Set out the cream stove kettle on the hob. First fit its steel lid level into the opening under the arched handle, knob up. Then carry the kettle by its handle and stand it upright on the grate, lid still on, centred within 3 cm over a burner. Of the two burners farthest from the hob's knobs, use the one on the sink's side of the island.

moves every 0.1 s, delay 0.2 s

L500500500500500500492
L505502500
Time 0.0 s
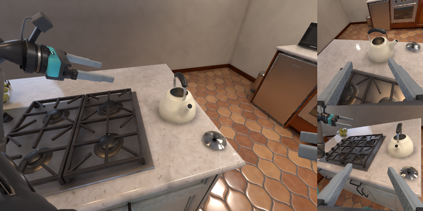C538 R558547284433539562574537557080e596578207 L460547348564548560560517422080e409575277

L514506499499501500500
L525510498498502501500
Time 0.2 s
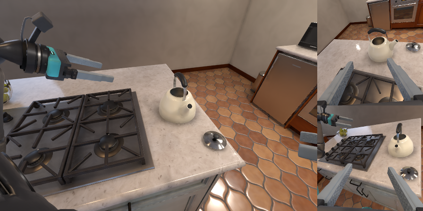C538 R558547284433539562574537557080e596578207 L461547348564548560560517422072e409575277

L535514498498502501500
L542517497498503501500
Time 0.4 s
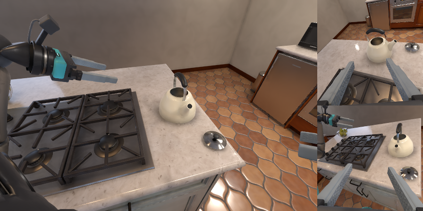C538 R558547284433539562574537557080e596578207 L466549348565549558559516421072e409575278

L547519496497504502500
L549520496497504502500
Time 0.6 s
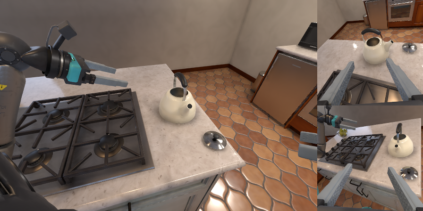C538 R558547284433539562574537557080e596578207 L475553347565551556557515419072e409575279

L550520496497504501500
L551519495497504501500
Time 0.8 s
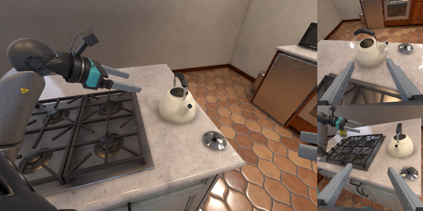C538 R558547284433539562574537556080e596578207 L486558346566553553555514417072e409572282

L551519495497504501500
L551519494496504501500e518490532
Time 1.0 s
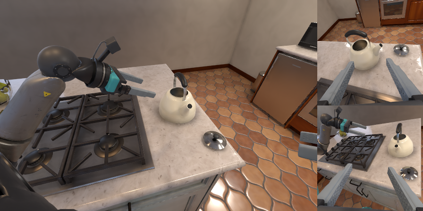C538 R558547284433539562574537556080e596578207 L497562345567555549552512416072e410569287

L550519494496504502500e530503532
L549520494496504502500
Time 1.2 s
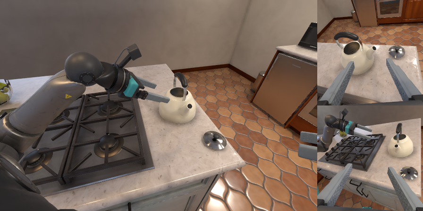C538 R558547284433540562574537556080e596578207 L508566343568557546549510414072e414567294

L550520493496505501500
L550523494496505501500
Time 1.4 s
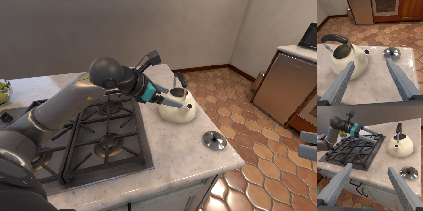C538 R558547284433540562574537556080e596578207 L518570342568560542547509412072e422569301

L548526496496504502500
L546528498497504502500
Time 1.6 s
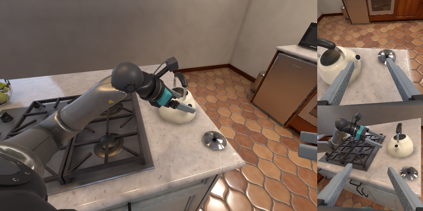C538 R558547284433540562574537556080e596578207 L530575341569562537543506410072e432574304

L544531500497504501500
L542534502497504501500
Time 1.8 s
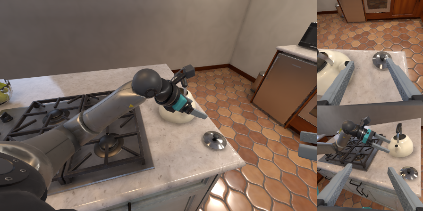C538 R558547284433540562574537556080e596578207 L540581340569564534540504409072e442577306

L540535504498503501500
L535533505498502501500
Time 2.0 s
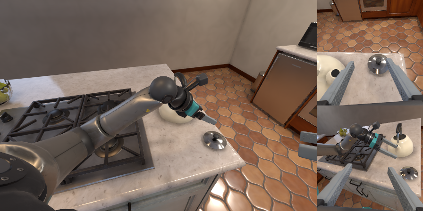C538 R558547284433540562574537556080e596578207 L549589341570565530538503407072e450580306

L530530505498502501500
L522523505499502500500
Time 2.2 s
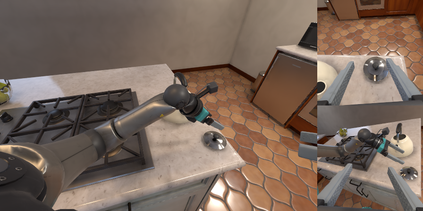C538 R558547284433540562574537556080e596578207 L557596341570566528536501407072e456582305

L514516503499501500500
L507509502
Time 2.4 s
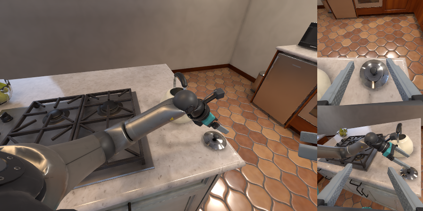C538 R558547284433539562574537556080e596578207 L563601342570567526534501406072e461583305

hold
hold
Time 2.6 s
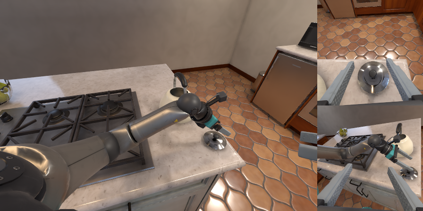C538 R558547284433539562574537557080e596578207 L564604343570567525534500406072e462583304

hold
hold
L498509499500500500472
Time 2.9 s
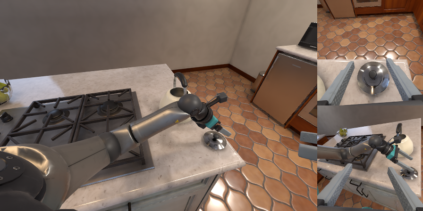C538 R558547284433539562574537557080e596578207 L565604343570567525534500406072e463583304

L497519497
L496524496
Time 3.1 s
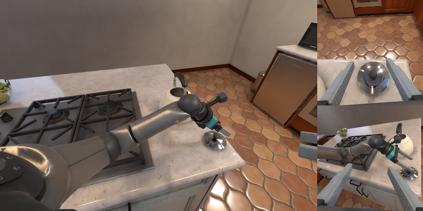C538 R558547284433539562574537557080e596578207 L564605343570567525534500406068e462584304

L496523497
L498519498
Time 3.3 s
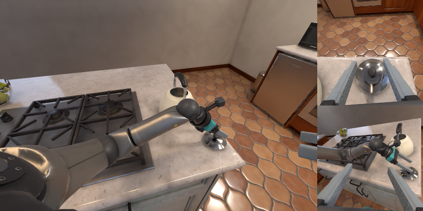C538 R558547284433539562574537557080e596578207 L564610342570567525534500406050e461586302

L499514499
L500508499
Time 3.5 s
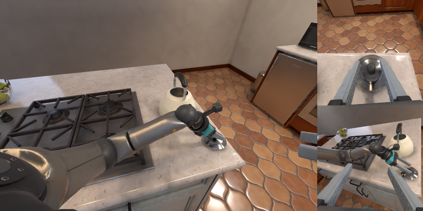C538 R558547284433539562574537557080e596578207 L563614342570567525534500406044e460587301

hold
L500500500
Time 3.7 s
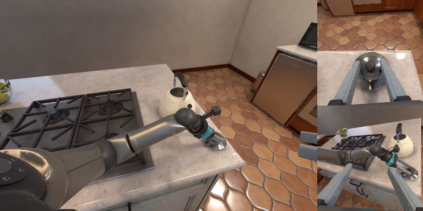C538 R558547284433539562574537557080e596578207 L563616341570567525534500406044e460587300

hold
L500500500500500500460
L500500500500500500460
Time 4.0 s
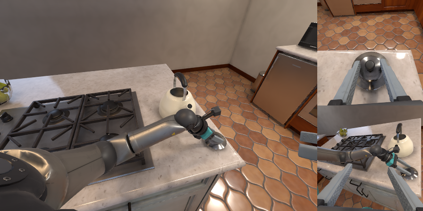C538 R558547284433539562574537557080e596578207 L563617341570567525534500406044e460587300

L500500500500500500460
hold
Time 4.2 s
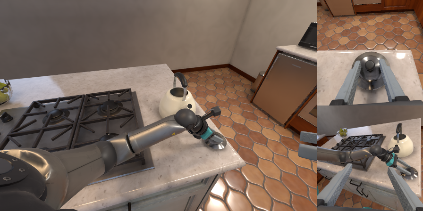C538 R558547284433539562574537557080e596578207 L563617341570567525534500406032e460587300

hold
hold
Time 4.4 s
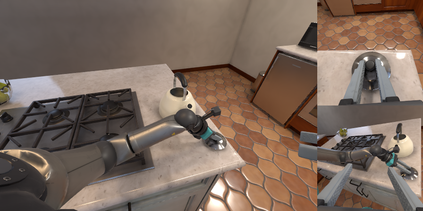C538 R558547284433539562574537557080e596578207 L563617341570567525534500406022e460587300

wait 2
L499491500
L497480499
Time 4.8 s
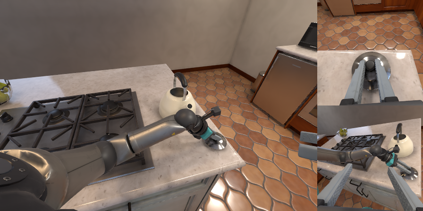C538 R558547284433539562574537557080e596578207 L563617341570567525534500406022e460587300

L489470497
L480466494
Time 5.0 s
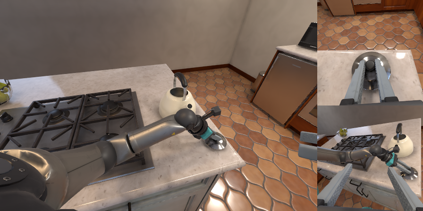C538 R558547284433539562574537557080e596578207 L563614341570567525534500406022e459586301

L470465491
L463466489
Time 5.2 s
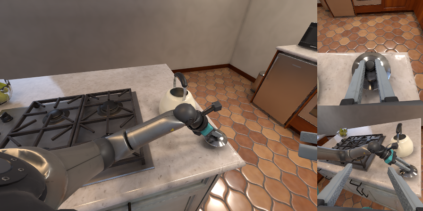C538 R558547284432539562574537557080e596578207 L559607340570567526534500406022e455585303

L459467489
L457468491
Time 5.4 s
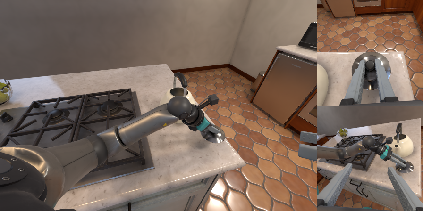C538 R558547284432539562574537557080e596578207 L552599338570567526534500406022e448582303

L456470496
L456471503e461479498
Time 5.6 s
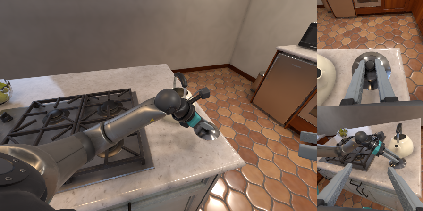C538 R558547284432539562574537557080e596578207 L543592336570567526534501406022e440579304

L457474514
L458478524
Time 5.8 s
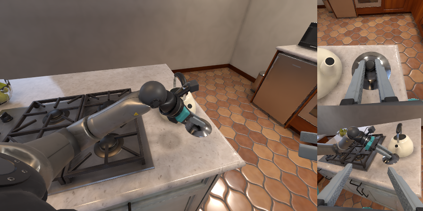C538 R558547284432539562574537557080e596578207 L533586335570567526534500406022e431574303

L462484534500499499500
L466490541
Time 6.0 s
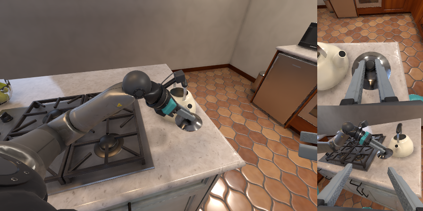C538 R558547284432539562574537557080e596578207 L524581339569567525534500406022e424568303

L471495546500500500500
L475498548
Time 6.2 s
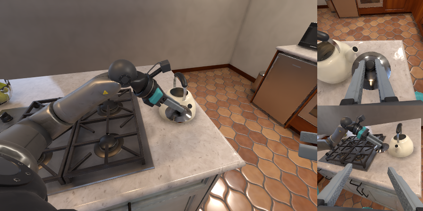C538 R558547284432539562574537557080e596578207 L516578347570567526535500406022e420565302

L478502549
L481505549
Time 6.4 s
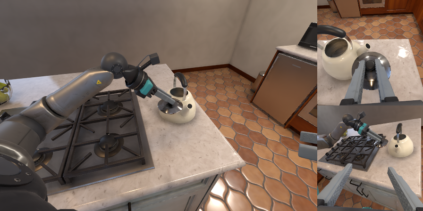C538 R558547284432539562574537557080e596578207 L510577357570567525534500406022e420563304

L485506544
L489506537
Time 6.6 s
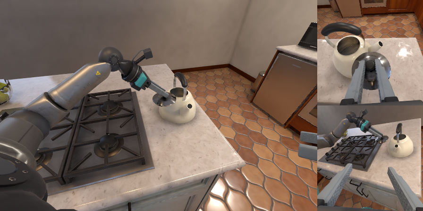C538 R558547284433539562574537557080e596578207 L506577368570567525534500406022e423562307

L492505527
L495503517
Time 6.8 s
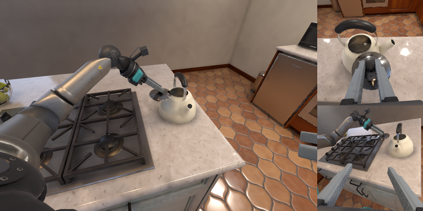C538 R558547284433539562574537556080e596578207 L502579377570567525534500406022e427562310

L498502508
hold
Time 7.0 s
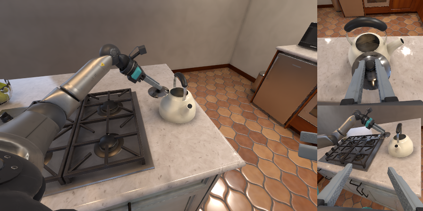C538 R558547284433539562574537556080e596578207 L501579382570567525534500406022e430561311

L500500501
hold
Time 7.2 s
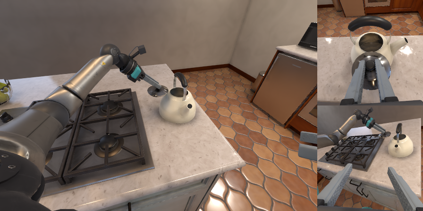C538 R558547284433539562574537557080e596578207 L501580384570567525534500406022e430561311

hold
L507501502
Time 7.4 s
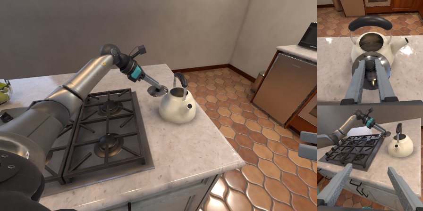C538 R558547284433539562574537557080e596578207 L501580384570567526534500406022e430561312

L515502504
L525503507
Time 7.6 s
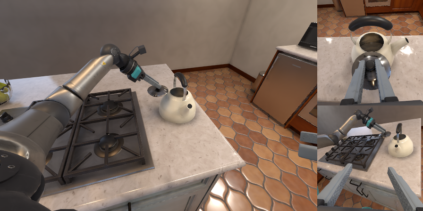C538 R558547284433539562574537557080e596578207 L502580384570567526534500406022e431561312

L531504510
L532504510
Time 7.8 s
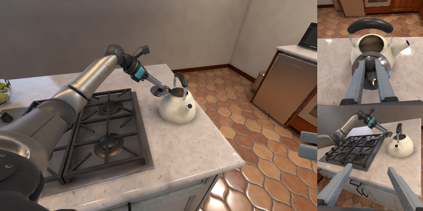C538 R558547284433539562574537557080e596578207 L507581386570567526534500406022e435562314

L530505509502499501500
L528505509503499501500
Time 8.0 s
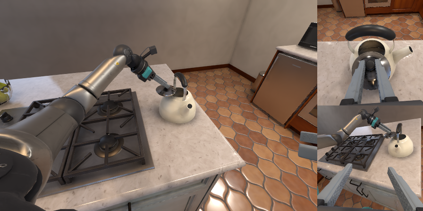C538 R558547284433539562574537557080e596578207 L514582388570567525534500406022e441562316

L526503508503500501500
L520502506
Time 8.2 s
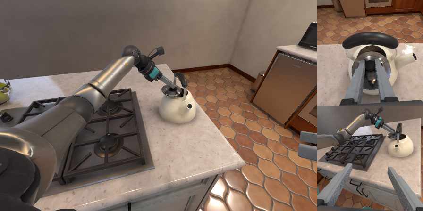C538 R558547284433539562574537557080e596578207 L520583390569567527535502406022e446562318

L513502504502500501500
L506501502
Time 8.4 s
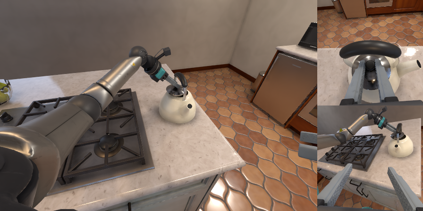C538 R558547284433539562574537557080e596578207 L525583391569567528534504406022e450561319

hold
hold
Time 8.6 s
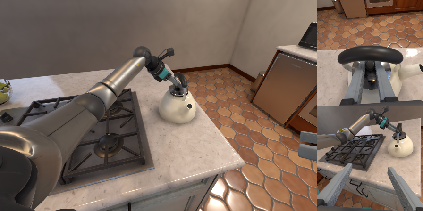C538 R558547284433539562574537557080e596578207 L527584392568567529535505406022e452561319

hold
L501502499507500502500
L502504498513500504500e492513492
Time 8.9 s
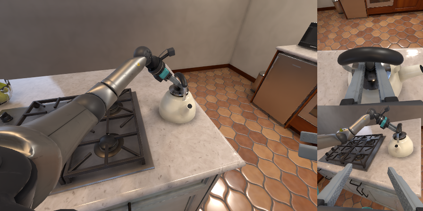C538 R558547284433539562574537557080e596578207 L527584392568567529535505406022e452561319

L502504497510500504500
L502501497
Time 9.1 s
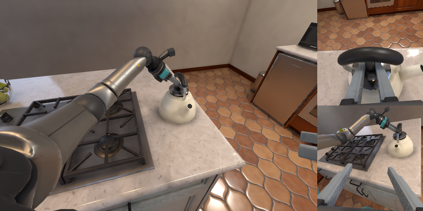C538 R558547284433539562574537557080e596578207 L527584392567567534534513407022e450564317

L502501496
L501501496499500499500
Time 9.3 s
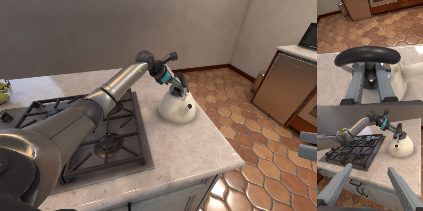C538 R558547284433539562574537557080e596578207 L528585391565566538534519408022e450565317

L500502498495500498500
L500505499490501496500
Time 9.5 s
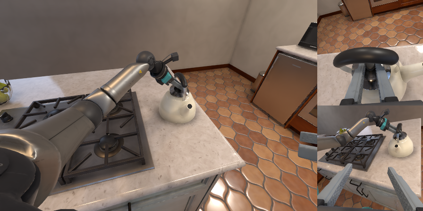C538 R558547284433539562574537557080e596578207 L528585390565566538534519408022e449565316

L500507501488501496500
L500507501488500496500
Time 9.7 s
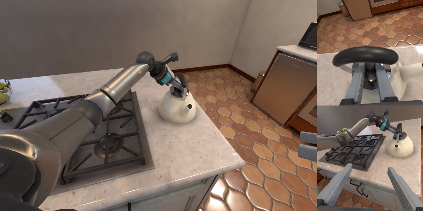C538 R558547284433539562574537557080e596578207 L528585390566566535535514407022e450564317

L500505500492500498500
hold
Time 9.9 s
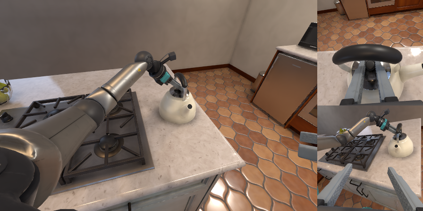C538 R558547284433539562574537557080e596578207 L528587391569567529534505406022e453563318

hold
L501502499499500500516
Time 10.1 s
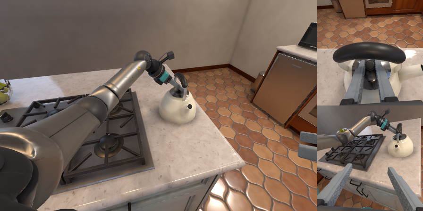C538 R558547284433539562574537557080e596578207 L527587391569567526535500406022e453563319

hold
hold
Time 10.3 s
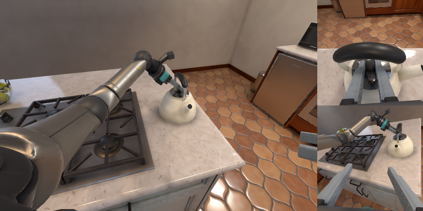C538 R558547284433539562574537557080e596578207 L527587391570567526535500406022e453563319

hold
hold
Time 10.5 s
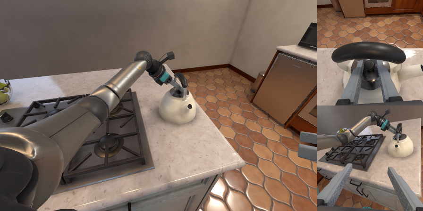C538 R558547284433539562574537557080e596578207 L528588391569567526535500406037e454563319

hold
L492497498500498500515
L483493495499496499500
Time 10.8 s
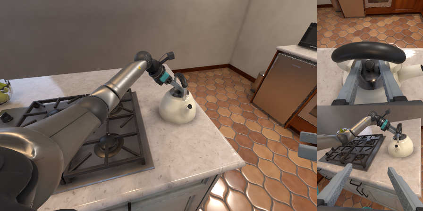C538 R558547284433539562574537557080e596578207 L528588391569567526535500406038e454563319

L472488493499492499500
L467484492498489499500
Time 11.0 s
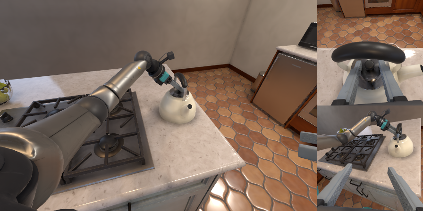C538 R558547284432539562574537557080e596578207 L525587390569567527537500407042e449563317

L470481492497486499500
L476480494496484499500
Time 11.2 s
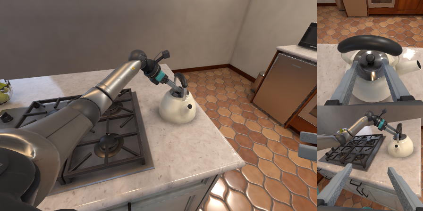C538 R558547284432539562574537557080e596578207 L519584389567567531543498410053e442564315

L485480495496484499500
L491481497496483498500
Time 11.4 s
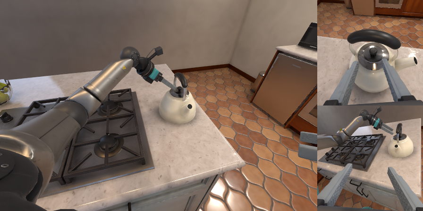C538 R558547284432539562574537557080e596578207 L513580387564567537553496415053e436563314

L496483499496483498500
L500486500496483499500
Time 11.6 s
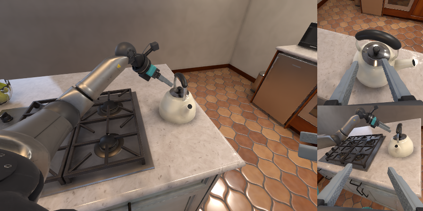C538 R558547284432539562574537557080e596578207 L510575386560568543563493423053e434562313

L504489501496483499500
L507491502496483499500
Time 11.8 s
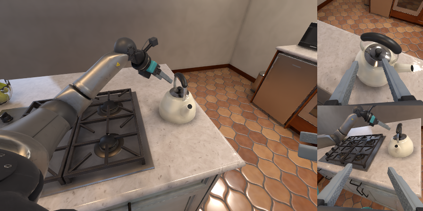C538 R558547284432539562574537557080e596578207 L509572386555568548573490432053e435561314

L508492502496483499500
L509493502496483499500
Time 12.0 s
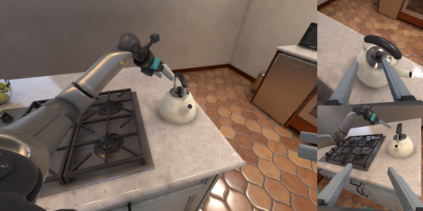C538 R558547284433539562574537557080e596578207 L510570386549570553581487442053e438561316

L510493502497483499500
L510493503497483499500
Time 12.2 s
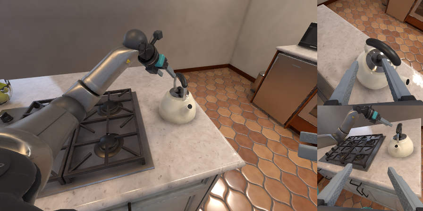C538 R558547284433539562574537557080e596578207 L512568387542571557587485454053e443560317

L511494503496483499500
L512494503496482499500
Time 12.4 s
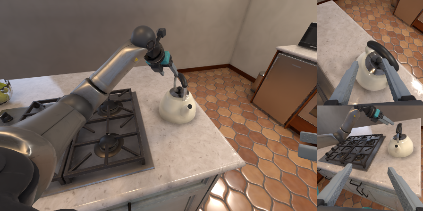C538 R558547284433539562574537557080e596578207 L514566387535572560592484466053e448560319

L512495502497483499500e525488508
L512495502497483499500e522483508
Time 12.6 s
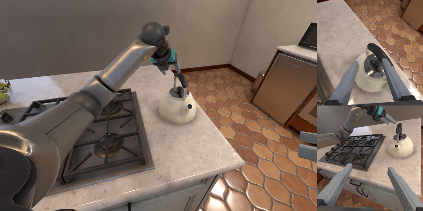C538 R558547284433539562574537557080e596578207 L516565388528574562596482479053e455558321

L512495503496483499500e523481507
L513495503496483499500e526480506
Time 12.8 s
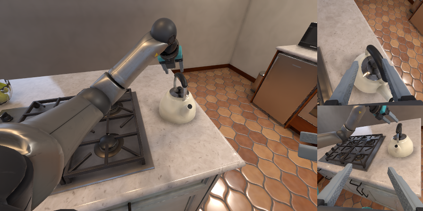C538 R558547284433539562574537557080e596578207 L519564389520575563598481492053e459554322

L512496502497485499500e523482504
L509496501498488499500e517483503
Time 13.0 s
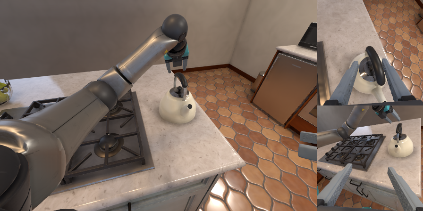C538 R558547284433539562574537556080e596578207 L522563389512577563598480505053e465550324

L506497501499491499500e511486502
L504498501499495500500e507490501
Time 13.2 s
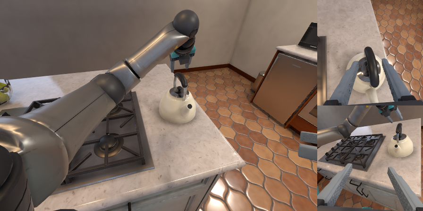C538 R558547284433539562574537557080e596578207 L524562390506578562596479516053e469546324

L503499500499498500500
L501500500
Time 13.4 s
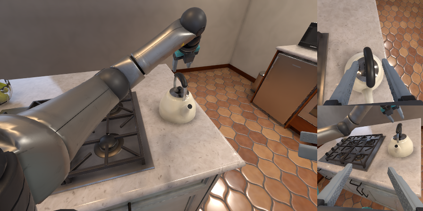C538 R558547284433539562574537557080e596578207 L525561390503579562595479522053e471544325

hold
hold
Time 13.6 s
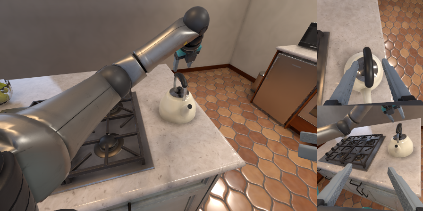C538 R558547284433539562574537557080e596578207 L526561390502579561595479524053e471544325

L500509502e496502500
L501519504e492502500
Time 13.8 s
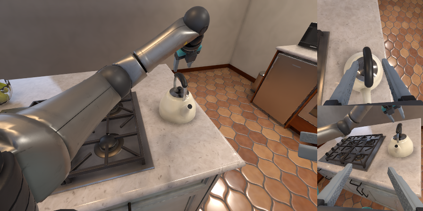C538 R558547284433539562574537557080e596578207 L526561390502579561595479524053e471544325

L501526505e492500501
L500527505e494504500
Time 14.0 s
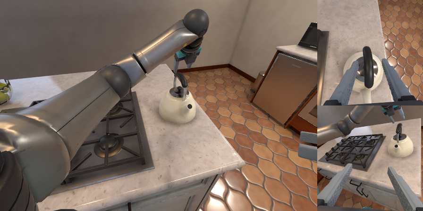C538 R558547284433539562574537557080e596578207 L526565391502579561595479523053e470544325

L501524504e497507499
L501518503
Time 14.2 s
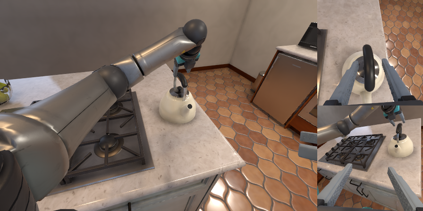C538 R558547284433539562574537557080e596578207 L526571392502579561595479524053e468545325

L500509502
hold
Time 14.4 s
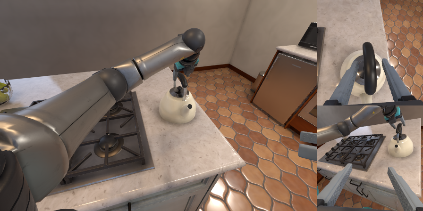C538 R558547284433539562574537557080e596578207 L527575393502579561595479523053e468546325

hold
L500500500
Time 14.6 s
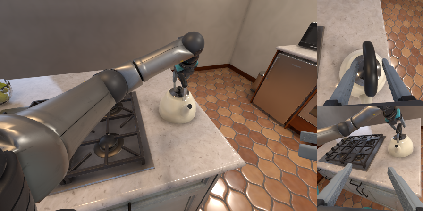C538 R558547284433539562574537557080e596578207 L526576393502579561595479523053e468546325

L500500500500500500460
L500500500500500500460
L500500500500500500460
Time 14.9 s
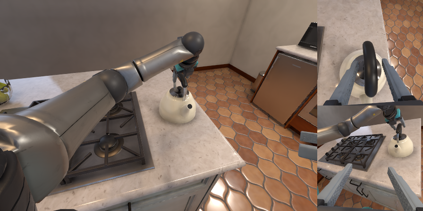C538 R558547284433539562574537557080e596578207 L526576393502579561595479523049e468546324

L500500500500500500460
hold
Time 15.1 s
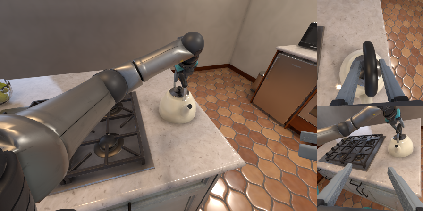C538 R558547284433539562574537557080e596578207 L526576393502579561595479523031e468546325

hold
hold
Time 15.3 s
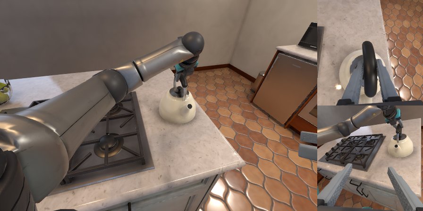C538 R558547284433539562574537557080e596578207 L526576393502579561595479523027e468546324

hold
L499492500
L499483499
L500469500
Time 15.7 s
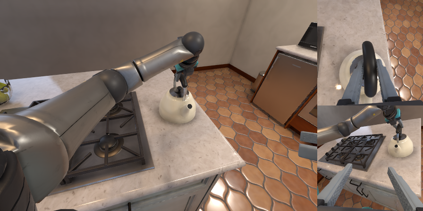C538 R558547284433539562574537557080e596578207 L526576393502579561595479523027e468546324

L500461497
L494457493501501499500
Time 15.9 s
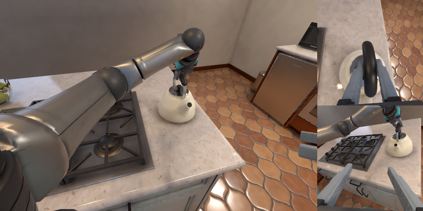C538 R558547284433539562574537557080e596578207 L526571393502580561595480524027e469543325

L486459488501503499500
L474469481501505499500
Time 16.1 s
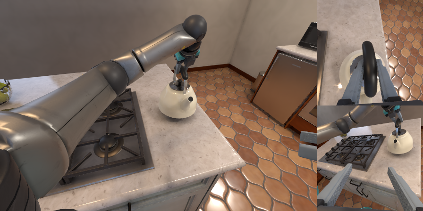C538 R558547284432539562574537557080e596578207 L525562391502579561595480523027e468539325

L466481475501506499500
L461490472500507500500
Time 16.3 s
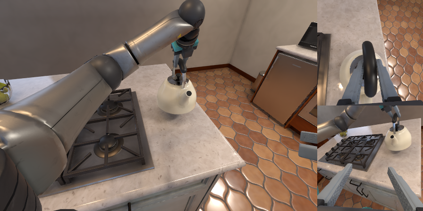C538 R558547284432539562574537557080e596578207 L520555388505579561596479519027e462538326

L460494471500508500500
L460496470500508500500
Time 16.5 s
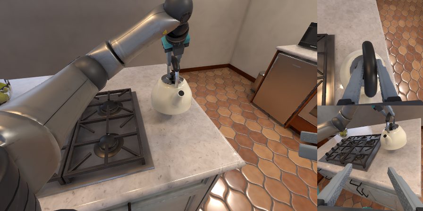C538 R558547284432539562574537557080e596578207 L512553382509579561597479514027e451539325

L460496470500507500500
L460496470500507500500
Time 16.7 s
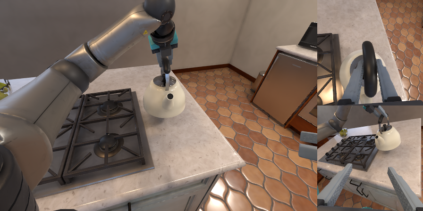C538 R558547284432539562574537557080e596578207 L503553376513579560597478508027e440540322

L460497471500507500500
L459498471500507500500
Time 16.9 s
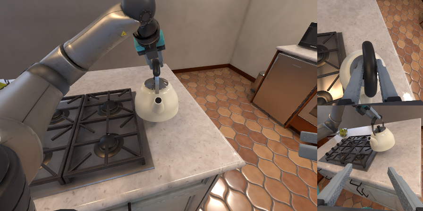C538 R558547284432539562574537557080e596578207 L494552369516579559598478502027e429540317

L459498470501508501500
L460498471501508501500
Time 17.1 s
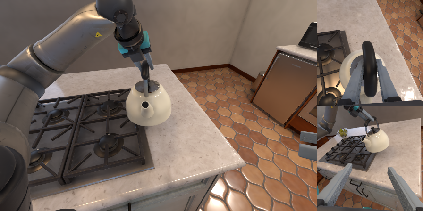C538 R558547284432539562574537557080e596578207 L485552363520579558598478497027e417537310

L461498471500507501500
L460499470500507501500e463456429
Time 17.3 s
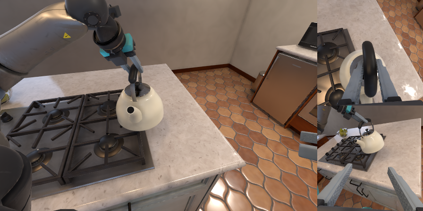C538 R558547284432539562574537557080e596578207 L477553357523578558597478490027e405530298

L459500470500507501500
L459499471500506500500
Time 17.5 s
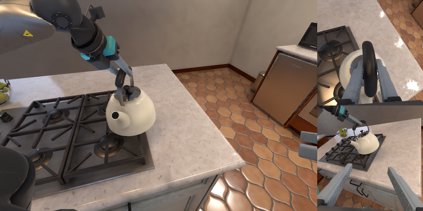C538 R558547284432539562574537557080e596578207 L469553350526579556596479484027e396520282

L461500472500506501500
L468504477500505501500
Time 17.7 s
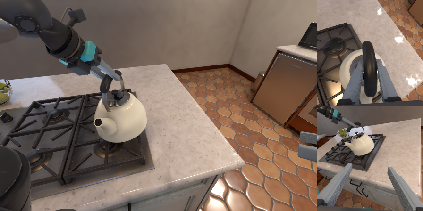C538 R558547284432539562574537557080e596578207 L460554344530579554595478479027e392515266

L476509483500504501500
L487514490
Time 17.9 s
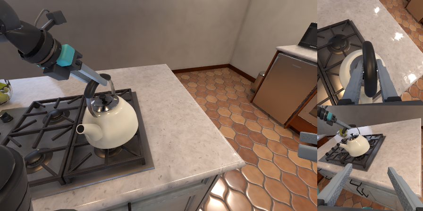C538 R558547284432539562574537557080e596578207 L453555339532579553594478475027e391515255

L494516496
L499513499
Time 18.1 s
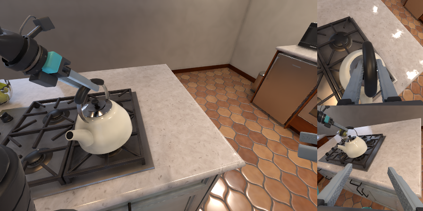C538 R558547284432539562574537557080e596578207 L450559337533578553594478473027e391515250

L500508499
L500503499
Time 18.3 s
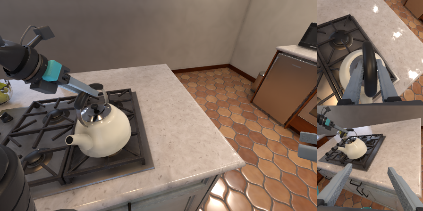C538 R558547284433539562574537557080e596578207 L449562336533578553594479474027e391515249

hold
hold
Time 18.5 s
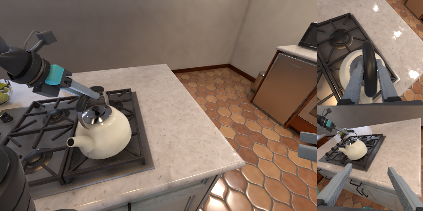C538 R558547284433539562574537557080e596578207 L449563336533579552594479474027e391515249

L500500499500501500528
hold
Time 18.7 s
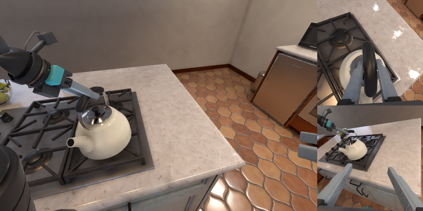C538 R558547284433539562574537557080e596578207 L449563336533579552594479474027e391515249

L500501499
hold
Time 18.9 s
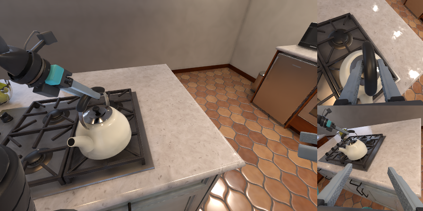C538 R558547284433539562574537557080e596578207 L449563337533578552594479473042e391516249

hold
hold
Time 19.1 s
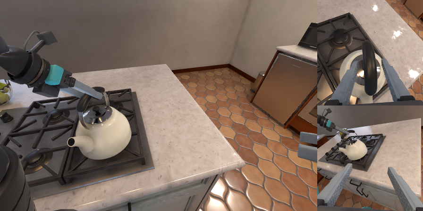C538 R558547284433539562574537557080e596578207 L449563337533579552594479473055e391516249

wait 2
L499494498500500500525
L498485496
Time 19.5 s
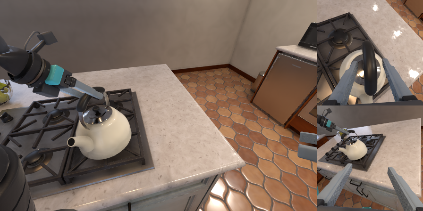C538 R558547284433539562574537557080e596578207 L449563337533579552594479473055e391516250

L497476494
L496471493e500503494
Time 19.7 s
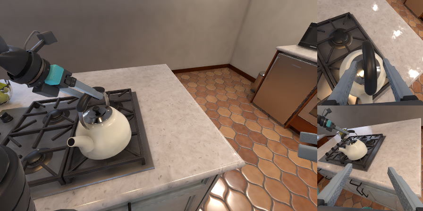C538 R558547284433539562574537557080e596578207 L449561336533579552594479473066e391515248

L495466492
L494463491
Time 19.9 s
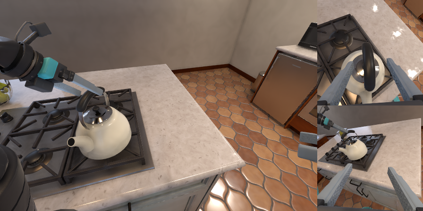C538 R558547284433539562574537557080e596578207 L448556335533579552594479473080e391516247

L495467491
L497473493
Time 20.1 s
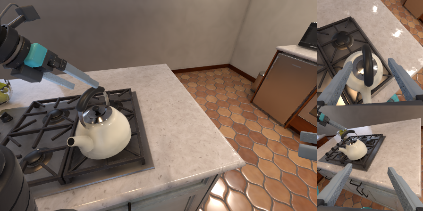C538 R558547284433539562574537557080e596578207 L447548333533579552594479473080e391515246

L498481496
L498488498
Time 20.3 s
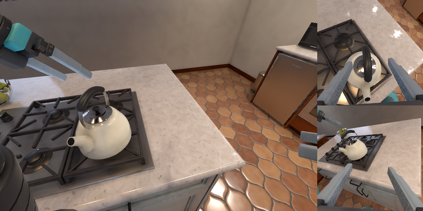C538 R558547284433539562574537557080e596578207 L446541331533579552594479473080e392514245

L499494499
hold
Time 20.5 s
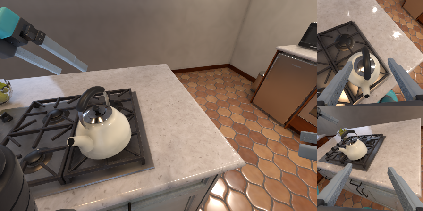C538 R558547284433539562574537557080e596578207 L445537330533579552594479473080e392514245

L500500500
hold
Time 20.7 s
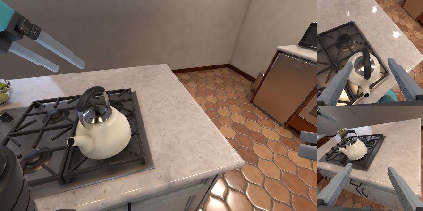C538 R558547284433539562574537557080e596578207 L445536330533579552594479473080e392514246

hold
hold
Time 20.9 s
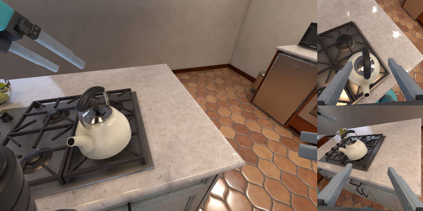C538 R558547284433539562574537557080e596578207 L445536330533579552594479473080e392514245

hold
hold
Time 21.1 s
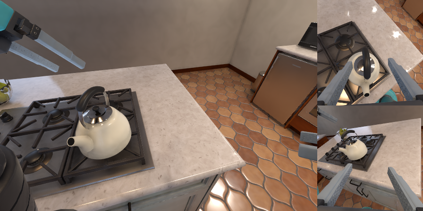C538 R558547284433539562574537557080e596578207 L445536330533579552594479473080e392514245

hold
hold
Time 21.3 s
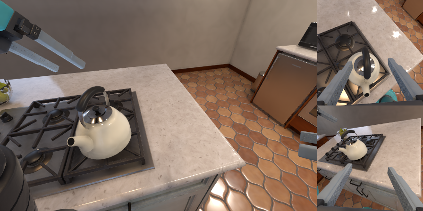C538 R558547284433539562574537557080e596578207 L445536330533579552594479473080e392514245

hold
hold
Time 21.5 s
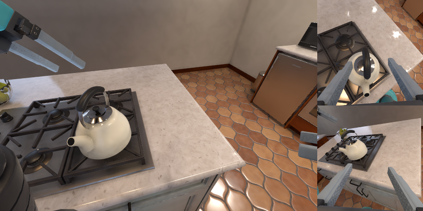C538 R558547284433539562574537557080e596578207 L445536330533579552594479473080e392514245

done
